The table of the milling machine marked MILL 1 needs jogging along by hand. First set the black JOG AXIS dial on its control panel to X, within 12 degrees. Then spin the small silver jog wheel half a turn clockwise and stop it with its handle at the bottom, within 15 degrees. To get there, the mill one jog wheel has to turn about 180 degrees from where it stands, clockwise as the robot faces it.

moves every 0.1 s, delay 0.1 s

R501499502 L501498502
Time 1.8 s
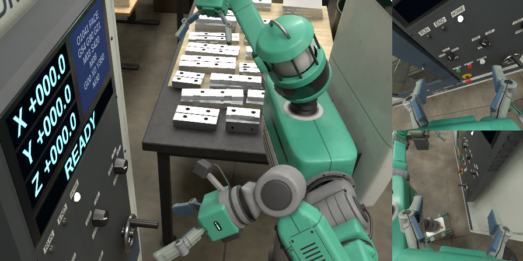C538 R506643521476564427408510538116e530649634 L490664384415552503517522596116e581692339

B496500500
B484500500
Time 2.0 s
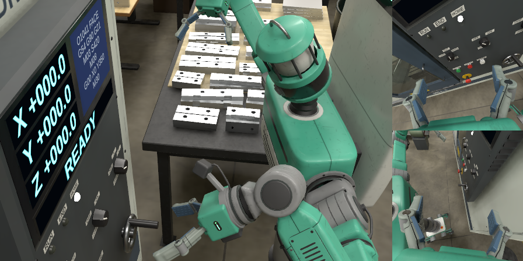C538 R506643521476564427408510538116e530649634 L490664384415553503517522596116e581692339

B469500500
B455500500
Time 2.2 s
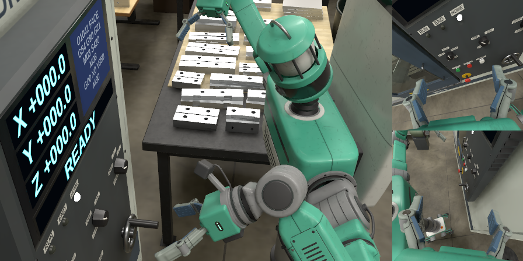C538 R507643521477564427408510538116e532649635 L491665385415553503517522596116e583692339

B445500500
B439500500
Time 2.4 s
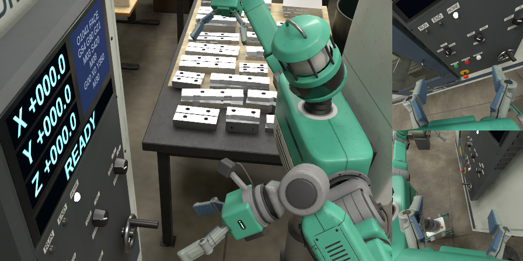C538 R519643522477564427408510538116e541649635 L503664386415553503517522596116e592692340

B438500500
B442500500
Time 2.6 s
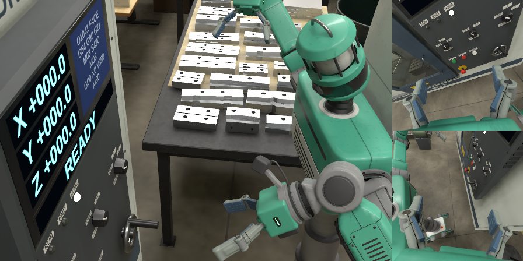C538 R533643524476564427408509538116e553649637 L517664387415552503517522596116e604692341

B451500500
L499499501 B464500500
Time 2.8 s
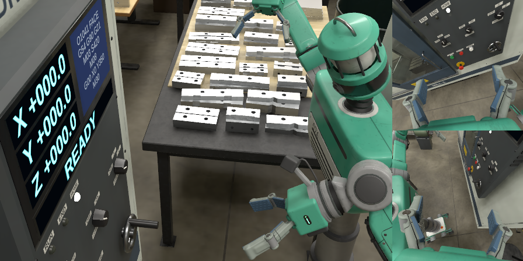C538 R544643525476564427408510538116e565649638 L528664388415552503517522596116e616692342

B480500500
R496500501
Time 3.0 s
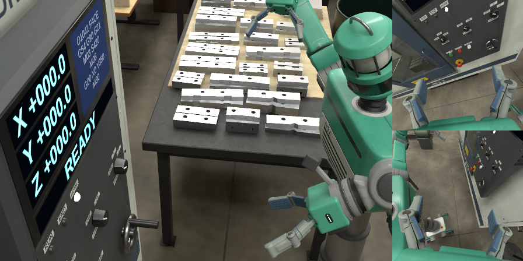C538 R551643525476564427408509539116e573649638 L535664388415552503517522596116e624692343

hold
hold
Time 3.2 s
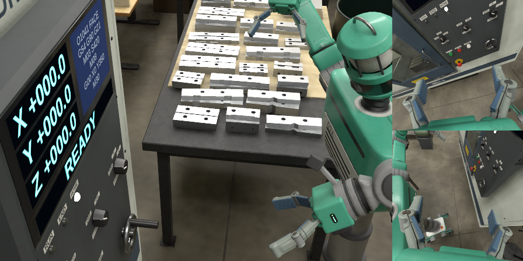C538 R551643525476564427408510539116e575649638 L535664388415552503517522596116e626692343

hold
hold
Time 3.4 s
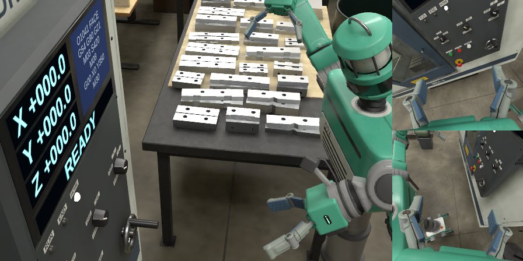C538 R550643525476564427408510539116e575649638 L534664388415553503517522596116e626692343

hold
hold
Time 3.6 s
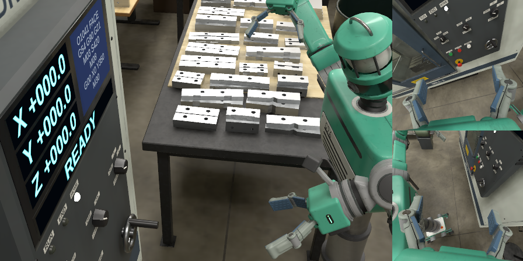C538 R551643525476564427408510538116e575649638 L535664388415552503517522596116e626692343

hold
hold
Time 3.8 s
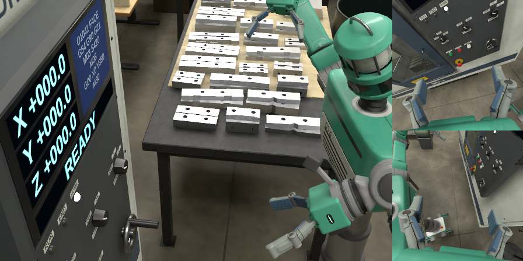C538 R551643525476564427408510538116e575649638 L535664388415553503517522596116e626692343

hold
L498501509502500501460
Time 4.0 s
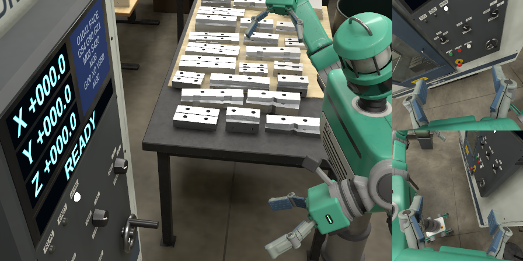C538 R550643525476564427408510538116e575649638 L534664388415553503517522596116e626692343

L492505518504499503460
L483512533508498505460
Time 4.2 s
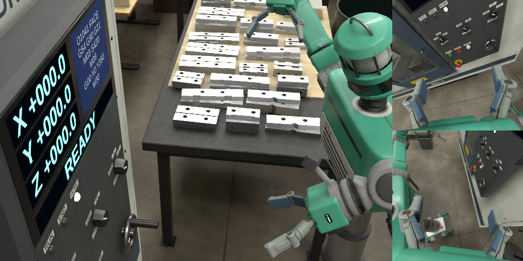C538 R551643525476564427408510538116e575649638 L534665390414552504517520596116e625692343

L476517545512498507500
L470520553514498508462
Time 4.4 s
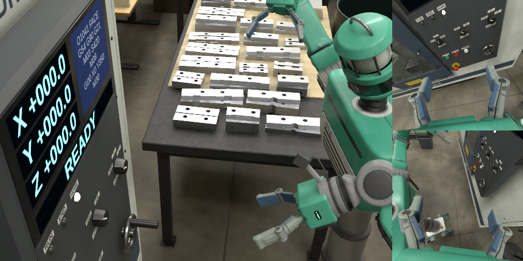C538 R551643525476564427408510539116e575649638 L529668397413548506514515598089e624690343

L468520555515498509500
L466520555515498509500
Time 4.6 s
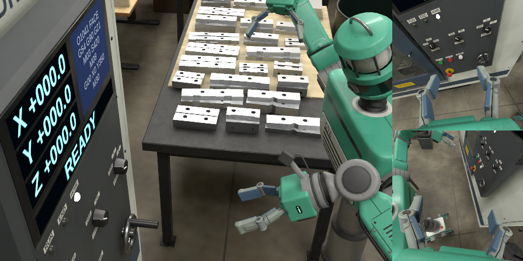C538 R551643525476564427408510539116e575649638 L523672407410542508512506599076e620688344

L465520554515499509500
L463520553516499509500e450485516
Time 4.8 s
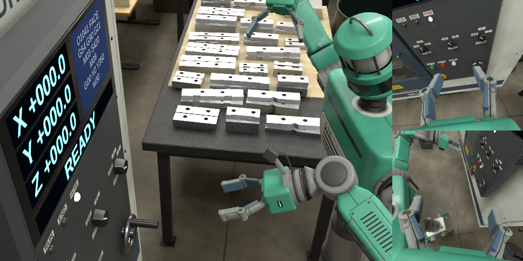C538 R551643525476564427408510539116e575649638 L515677418407536511510496599064e613683345

L461519551516498509500
L458517549516498509500
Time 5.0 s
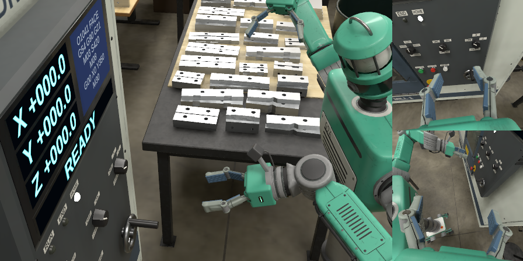C538 R551643525476564427408510539116e575649638 L507681429405529514510485598063e604680348

L455515546515498510500
L451513542515498510500
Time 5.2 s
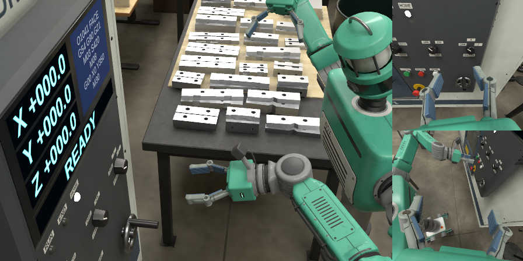C538 R550643525476564427408510539116e575648638 L498685438404522515509475596063e591678353

L447511537515497509500
L444507530515497509500
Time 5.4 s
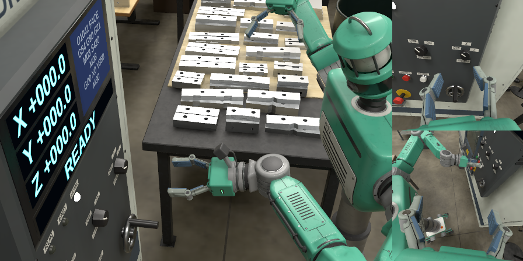C538 R550643525476564427408510539116e575648638 L488688446402514515509466594063e579679360

L444504523514498509500
L450502514511499507500
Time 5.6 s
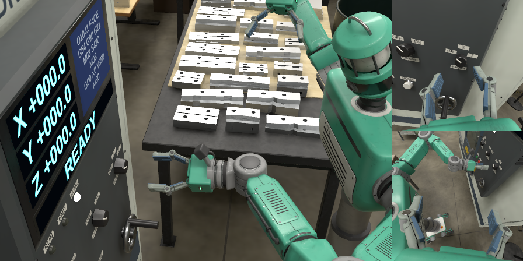C538 R550643525476564427408510539116e575648638 L476689452401507514510457590063e568682367

L460500508507499505500
L474497503
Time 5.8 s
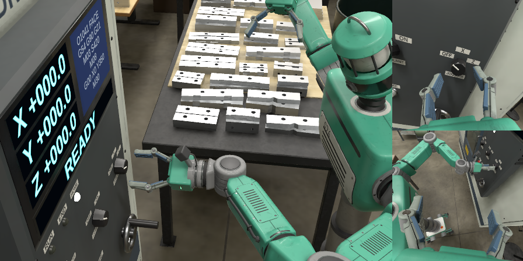C538 R550643526476564427408510539116e575648638 L465690455401502514511451587064e561685372

L485497501
hold
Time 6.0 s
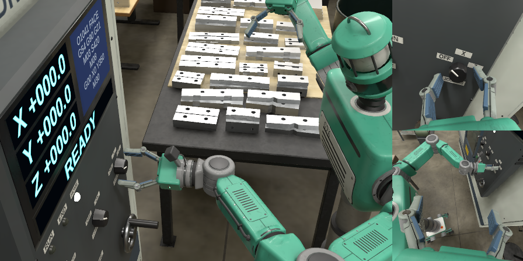C538 R550643526476564427408510538116e575648638 L460690456401501513511450586064e558687375

L499498499
hold
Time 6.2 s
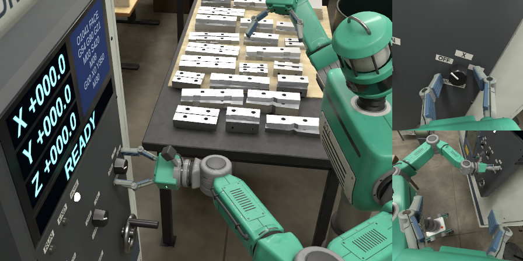C538 R551643526476564427408510538116e575648638 L459690456401500513511450586063e557687376

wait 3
L502497499
L503496498
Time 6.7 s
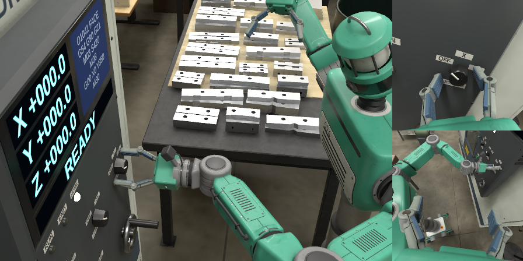C538 R550643526476564427408510538116e575648638 L459690455401500513511450586064e557687376

hold
hold
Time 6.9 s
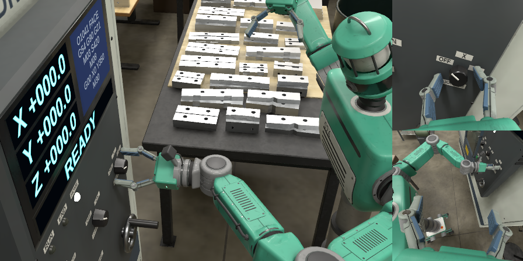C538 R550643526476564427408510538116e575648638 L459689455401500513511450586064e558687376

hold
L501499500500500500462
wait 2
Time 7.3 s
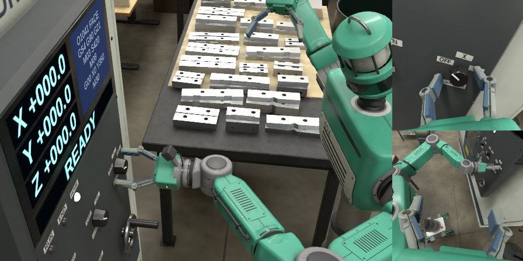C538 R550643526476564427408510538116e575648638 L460689455401500513511450586063e558687376

hold
hold
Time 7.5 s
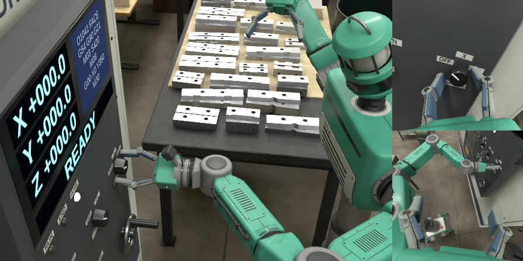C538 R550643526476564427408510538116e575648638 L459689455401500513511450586043e558687376

hold
hold
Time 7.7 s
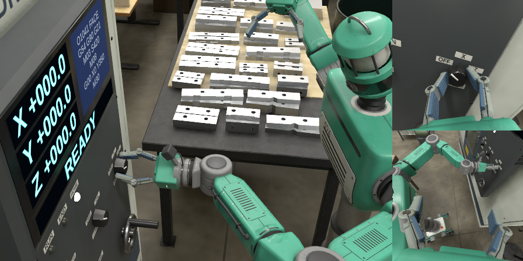C538 R551643526476564427408510538116e575648638 L460689455401500513512451586038e558687376

L501499499491500501500
L501499499479500503500
L501499499466500505500
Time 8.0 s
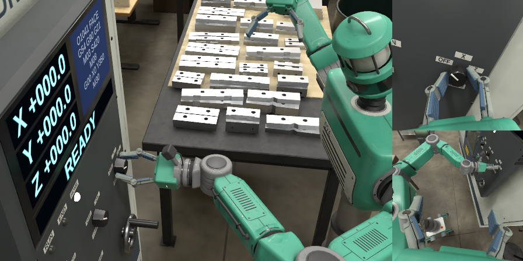C538 R551643526476564427408510538116e575648638 L460689455401500513512454588038e558686376

L501499498458500506500
L501499498454500507500
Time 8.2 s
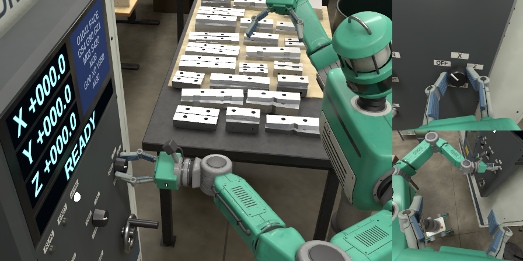C538 R551643526476564427408510538116e575648638 L460689456401500513513475596038e558682377

L501499498454500507500
L501499498461500506500
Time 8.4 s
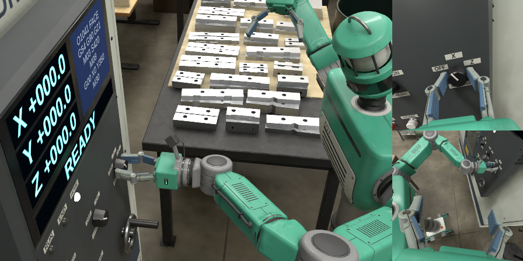C538 R551643526476564427408510538116e575648638 L460689456401500514513508599038e559676378

L501499498471499504500
L501499497484499502500
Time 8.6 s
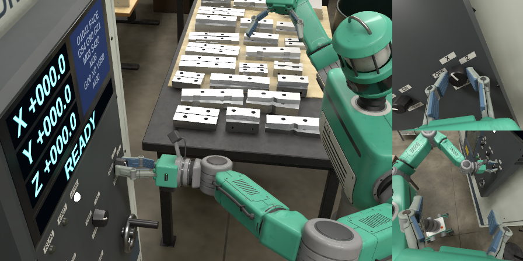C538 R551643526476564427408510538116e575648638 L460689456401500514513537592038e560670380

hold
L501499497499500500500
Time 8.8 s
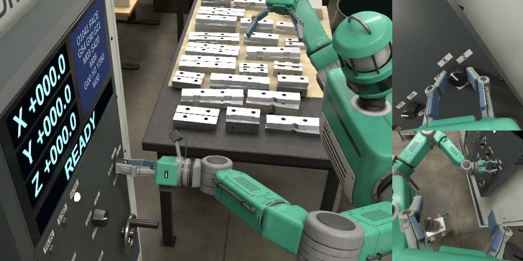C538 R551643526476564427408510538116e575648638 L460689456401500514512549586038e561668381

hold
hold
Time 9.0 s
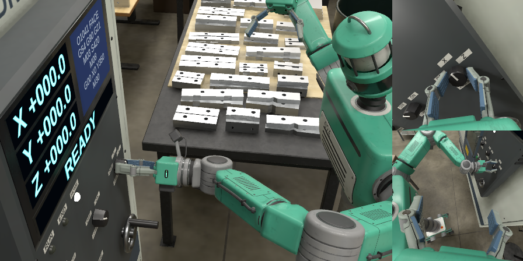C538 R551643526476564427408510538116e575648638 L460689456401500514512550586038e561667381

L501499498500500500500
hold
hold
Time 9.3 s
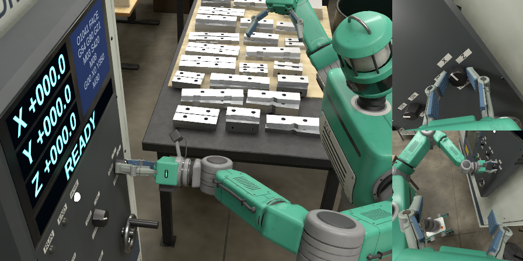C538 R551643526476564427408510538116e575648638 L460689456401500514512551585038e561667381

hold
L501499498500500500500
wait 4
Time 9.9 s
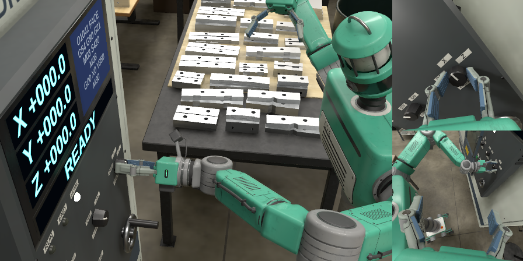C538 R551643526476564427408510538116e575648638 L460689456401500514512551585038e561667381

L501499498501500500519
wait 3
L501498499500500500500
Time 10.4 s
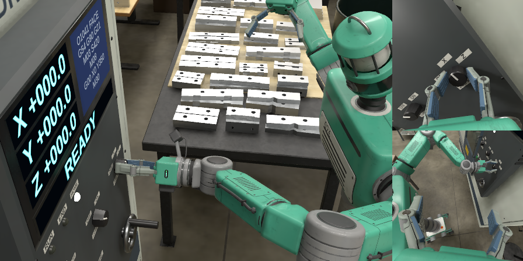C538 R551643526476564427408510538116e575648638 L460689456401500514512551585041e561667381

hold
L507498499502500500500
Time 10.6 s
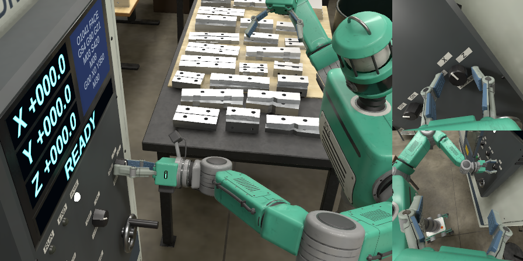C538 R550643526476564427408510538116e575648638 L459690455401500514512551585058e561667381

L517499497506499500500
L527506492514499498500
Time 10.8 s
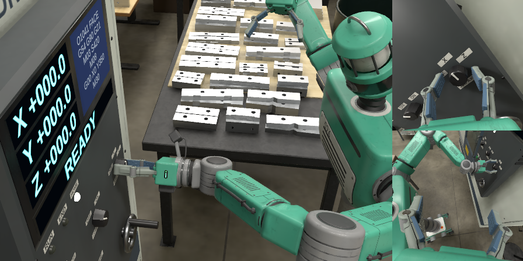C538 R550643526476564427408510538116e575648638 L460689455401500514512550586058e561667381

L534519485526500496500
L532535480536500495500
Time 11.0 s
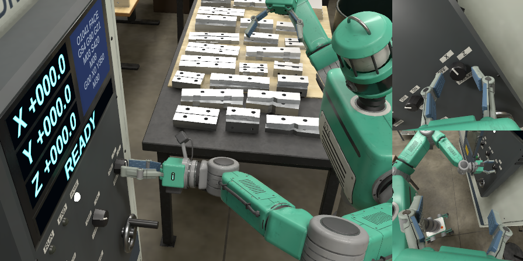C538 R550643526476564427408510538116e575648638 L465690454401500513512543590058e563669378

L521548479541500495500
L509555482542500495500
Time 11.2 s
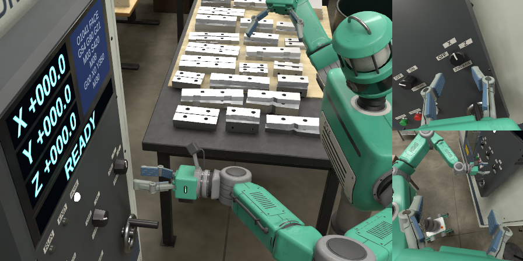C538 R551643526476564427408510538116e575648639 L472697451401500513513520597058e565677371

L501558488541500495500
L499555497536500495500
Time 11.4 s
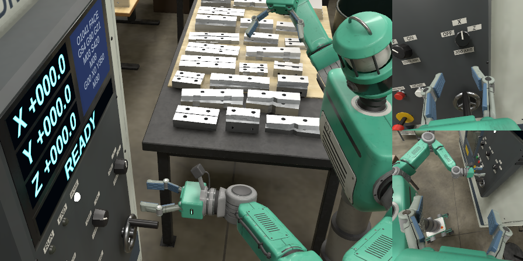C538 R551643525476564427408510538116e575648638 L474708447401500513513490599058e566689367

L499548505527500496500
L500536509517500498500
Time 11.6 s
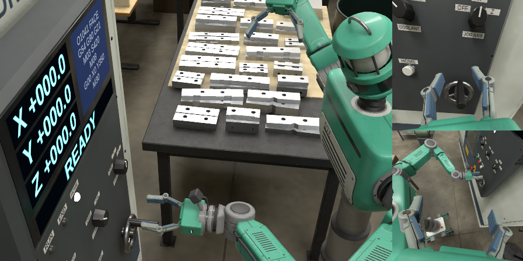C538 R550643525476564427408510539116e575648638 L473720446401500513512464592058e565700366

L501523509
L501511506502500500500
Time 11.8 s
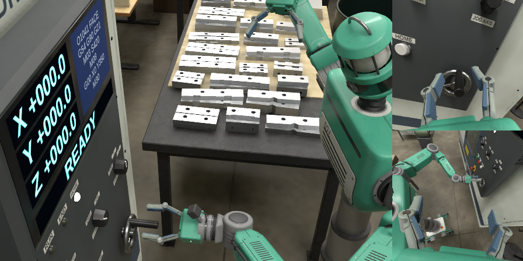C538 R550643525476564427408510538116e575648638 L473729447401500513511451587058e564707367

hold
hold
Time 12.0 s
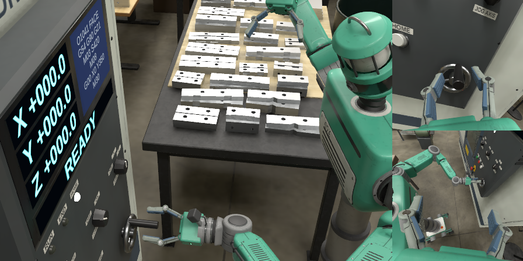C538 R550643525476564427408510538116e575648638 L473731448401500513511450586058e563709368

hold
hold
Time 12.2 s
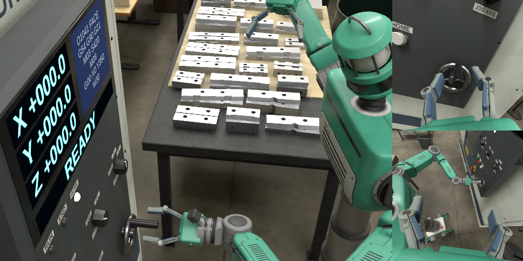C538 R550643525476564427408510538116e575648638 L473732449401500513511450586058e563710368

hold
L501499501
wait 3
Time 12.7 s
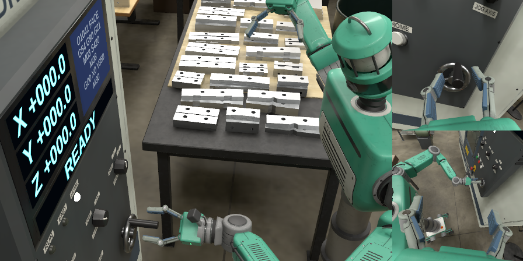C538 R550643525476564427408510538116e575648638 L473732449401500513511450586058e563710368

L501498500500500500460
L501498500500500500460
L501498500500500501460
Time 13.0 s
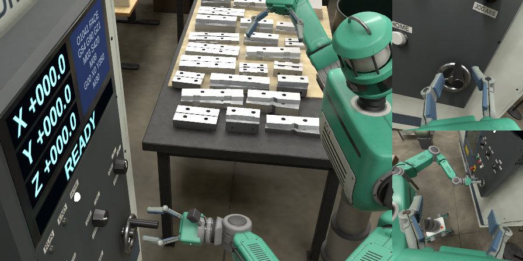C538 R550643525476564427408510538116e575648638 L473732449401500513511450586057e563710368

L501498500500500501460
hold
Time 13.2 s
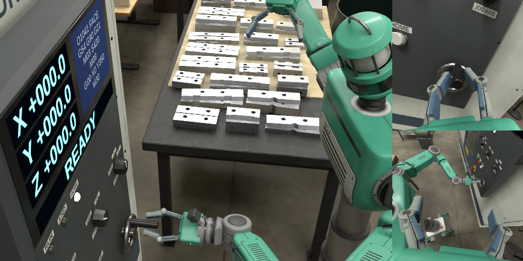C538 R550643526476564427408510538116e575648638 L473732449401499513511450586021e563710368

hold
hold
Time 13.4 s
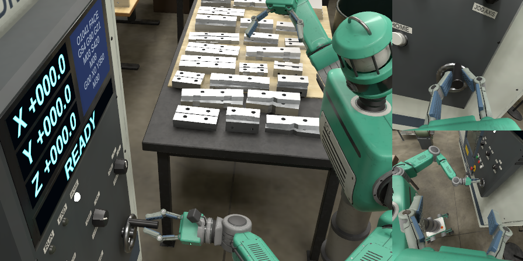C538 R550643525476564427408510538116e575648638 L473732449401499513511450586021e563710368

hold
L502499501496501500500
L502499504488501501500
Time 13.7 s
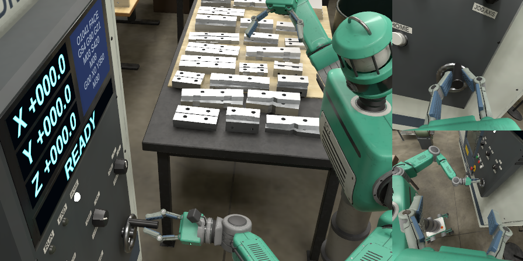C538 R550643525476564427408510538116e575648638 L473732449401499513511450586021e563710368

L502501507477501503500
L503503511466500505500
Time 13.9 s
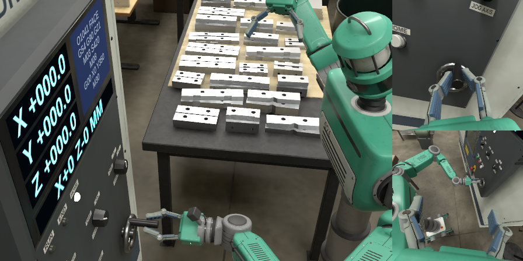C538 R550643526476564427408510538116e575648638 L473732450401500513512456589021e562708369

L503505513458500507500
L503508513454501507500
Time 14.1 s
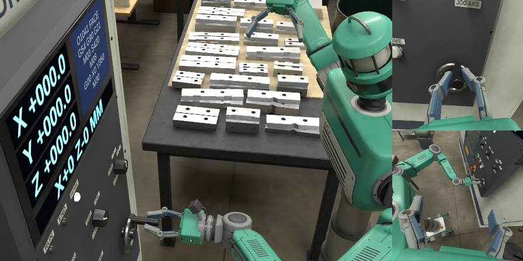C538 R551643526476564427408510538116e575648638 L473732452401500513513477597021e560705371

L503510512454501506500
L503512510454500506500
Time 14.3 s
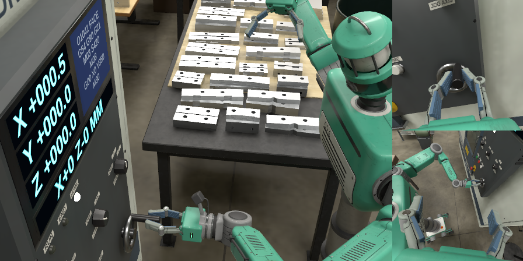C538 R550643526476564427408510538116e575648638 L474734455401499513513510599021e556701375

L502514507454500506500
L502515504454500506500
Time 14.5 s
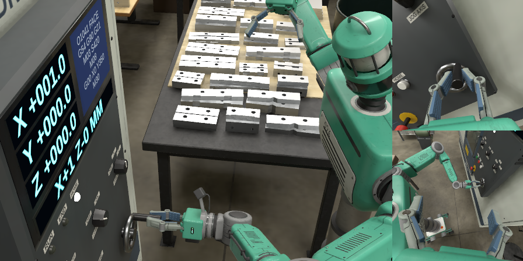C538 R550643526476564427408510538116e575648638 L474736457401499513512542590021e553697379

L502515502455500505500
L501515499455499505500
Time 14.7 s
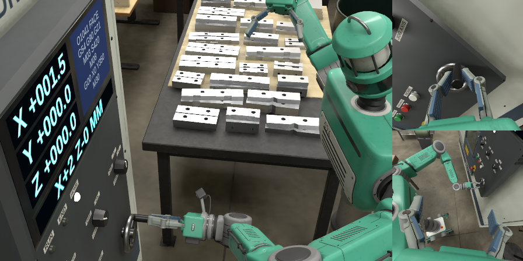C538 R550643526476564427408510538116e575648638 L474739459401499514509570571021e550693384

L501515496455499506500
L500515493455500506500
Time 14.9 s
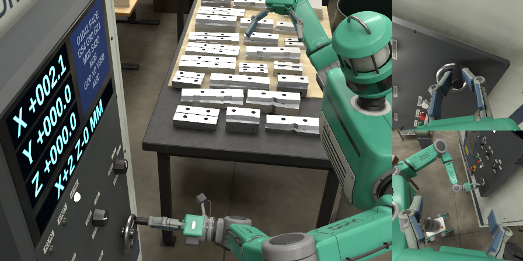C538 R550643526476564427408510538116e575648638 L474743459401499514506589545021e548689389

L500513491455500506500e491479531
L500512488455499506500
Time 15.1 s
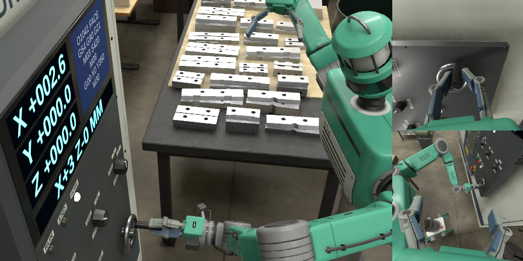C538 R550643526476564427408510538116e575648638 L474746458401499514501599514021e546685395

L499510486454499506500
L499508485454499507500
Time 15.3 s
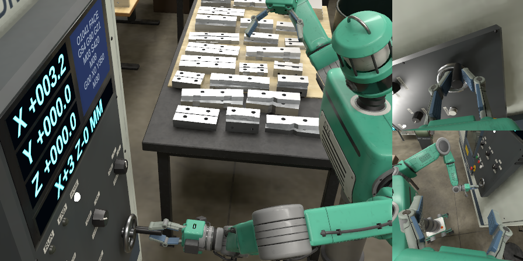C538 R550643526476564427408510538116e575648638 L474749457401499515497598482021e544680401

L499505484457499507500
L499502485460499506500
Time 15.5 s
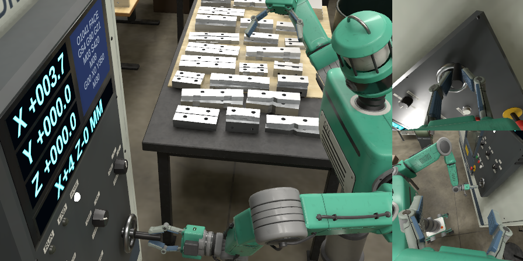C538 R550643526476564427408510538116e575648638 L473751454401500515493587451021e543677408

L499500486467499505500
L500498489475499504500
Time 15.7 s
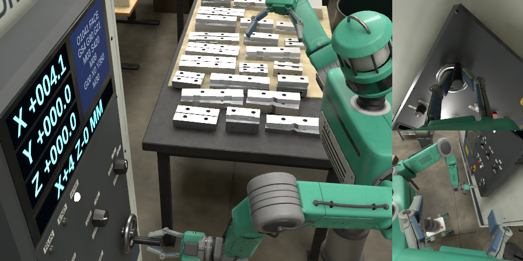C538 R550643526476564427408510538116e575648638 L473752451401500515489568428021e542674414

L500498493485499503500
L500497496494499502500
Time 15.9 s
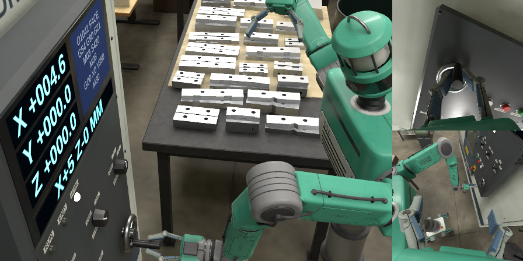C538 R550643526476564427408510538116e575648638 L473753449401500515488553416021e542672418

hold
hold
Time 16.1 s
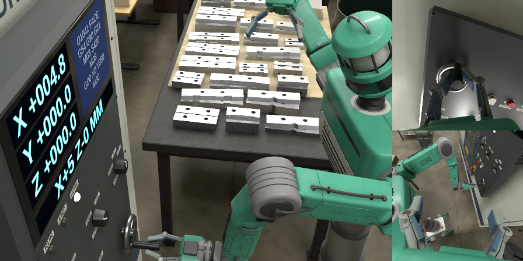C538 R550643526476564427408510538116e575648638 L473753448401500514487547413021e542672420

L501499499500500500500
hold
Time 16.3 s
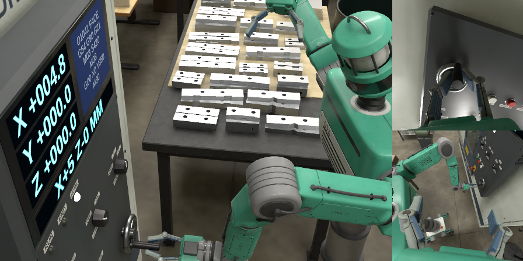C538 R550643526476564427408510538116e575648638 L473753448401500514487547412021e542672420

hold
hold
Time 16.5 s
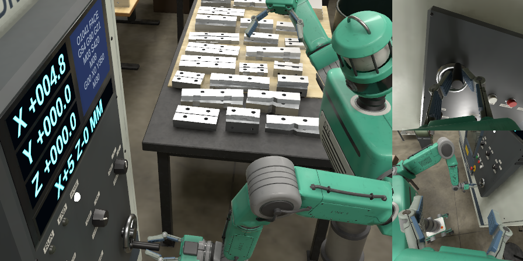C538 R551643526476564427408510538116e575648638 L473753448401500514487546412021e542671420

L501499499501500500540
L501499499501500500540
L501499499501500500540
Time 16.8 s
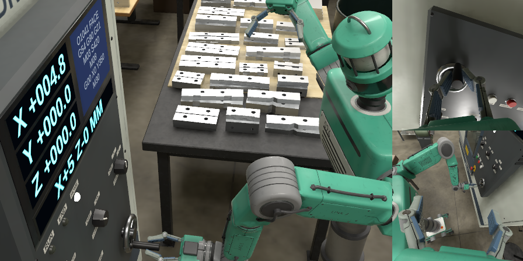C538 R550643526476564427408510538116e575648638 L473753448401500514487546412021e542672420

L501499499501500500540
L502499500500500500540
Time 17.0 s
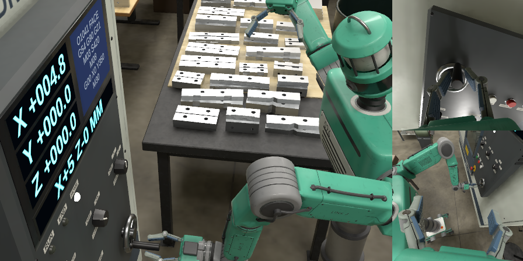C538 R550643526476564427408510538116e575648638 L473753448401500514487547412041e542672420

L502498500500500500500
hold
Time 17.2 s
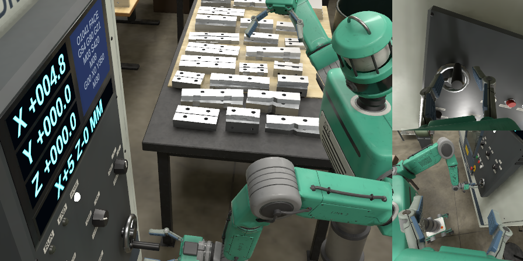C538 R550643526476564427408510538116e575648638 L473753448401500514487546412061e542672420

hold
hold
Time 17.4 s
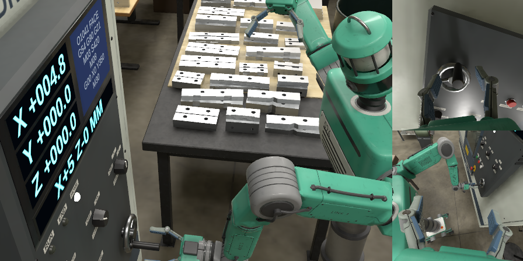C538 R550643526476564427408510538116e575648638 L473752449401500514487547412070e542671420

L508499497501500500500
L518498496
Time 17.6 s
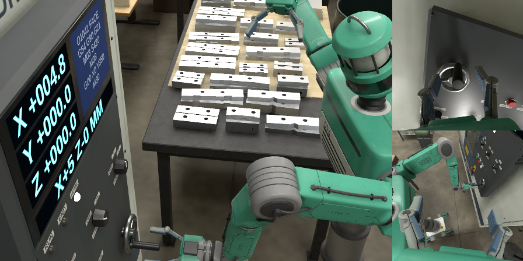C538 R550643526476564427408510538116e575648638 L473752448401500514487547412070e542671420

L532498494
L544498493
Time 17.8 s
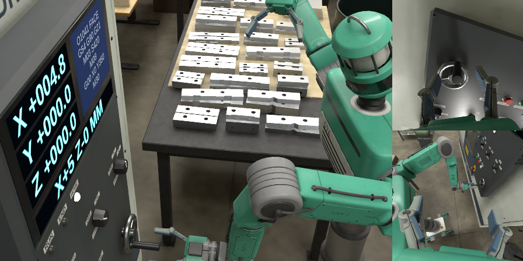C538 R550643526476564427408510538116e575648638 L477752448401500514488547413070e542671419

L547498493
L543498493
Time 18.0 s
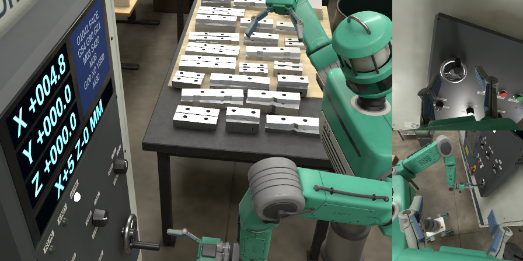C538 R550643526476564427408510538116e575648639 L487752446401500514488547413070e543670418

L532499494
L521499496
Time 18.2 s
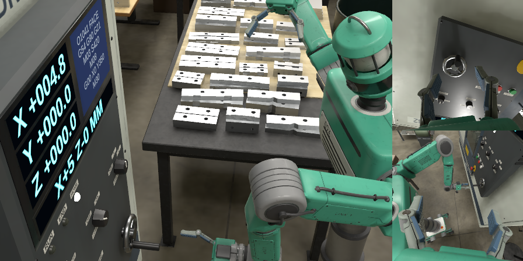C538 R551643526476564427408510538116e575648639 L495752445401500514488547413070e543670417

L511499498
hold
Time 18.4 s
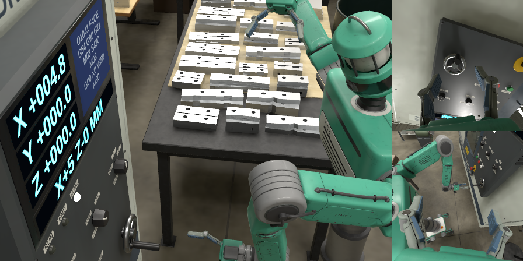C538 R550643526476564427408510538116e575648639 L498752445401500514488547413070e543670416

hold
hold
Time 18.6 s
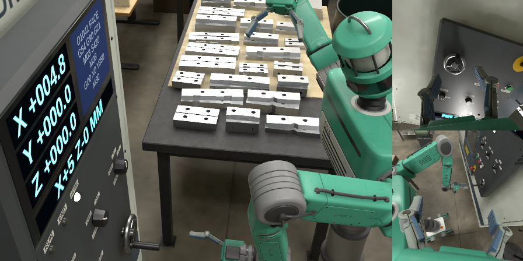C538 R550643526476564427408510538116e575648639 L499752445401500514488547413070e543671416

hold
hold
L502499498
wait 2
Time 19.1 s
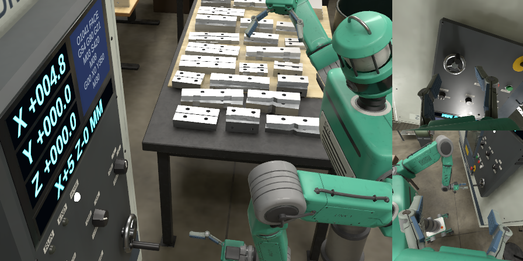C538 R550643526476564427408510538116e575648639 L499752445401500514488547413070e543671416

hold
hold
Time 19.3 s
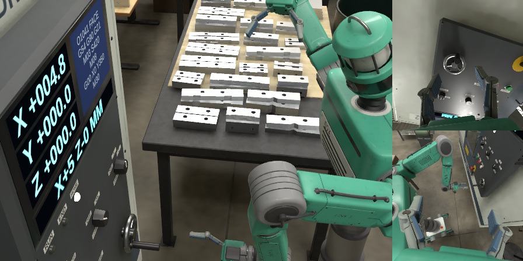C538 R550643526476564427408510538116e575648639 L499752445401500514488547413070e543671416

hold
hold
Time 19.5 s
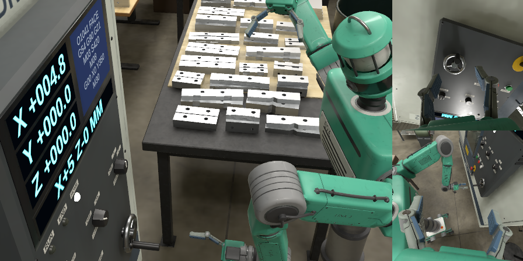C538 R550643526476564427408510538116e575648639 L499752445401500514488547413070e543671416

hold
hold
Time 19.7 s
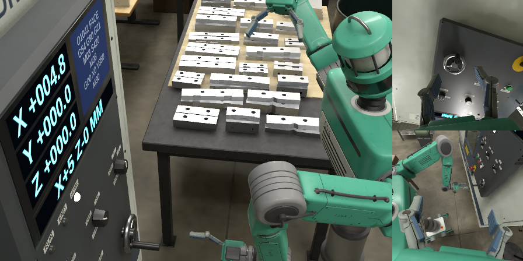C538 R550643526476564427408510538116e575648639 L499752445401500514488547413070e543671416

hold
hold
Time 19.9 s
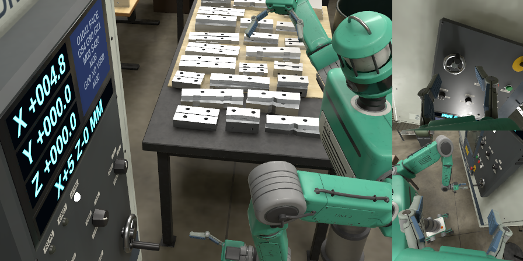C538 R550643526476564427408510538116e575648639 L499752445401500514488547413070e543671416

done
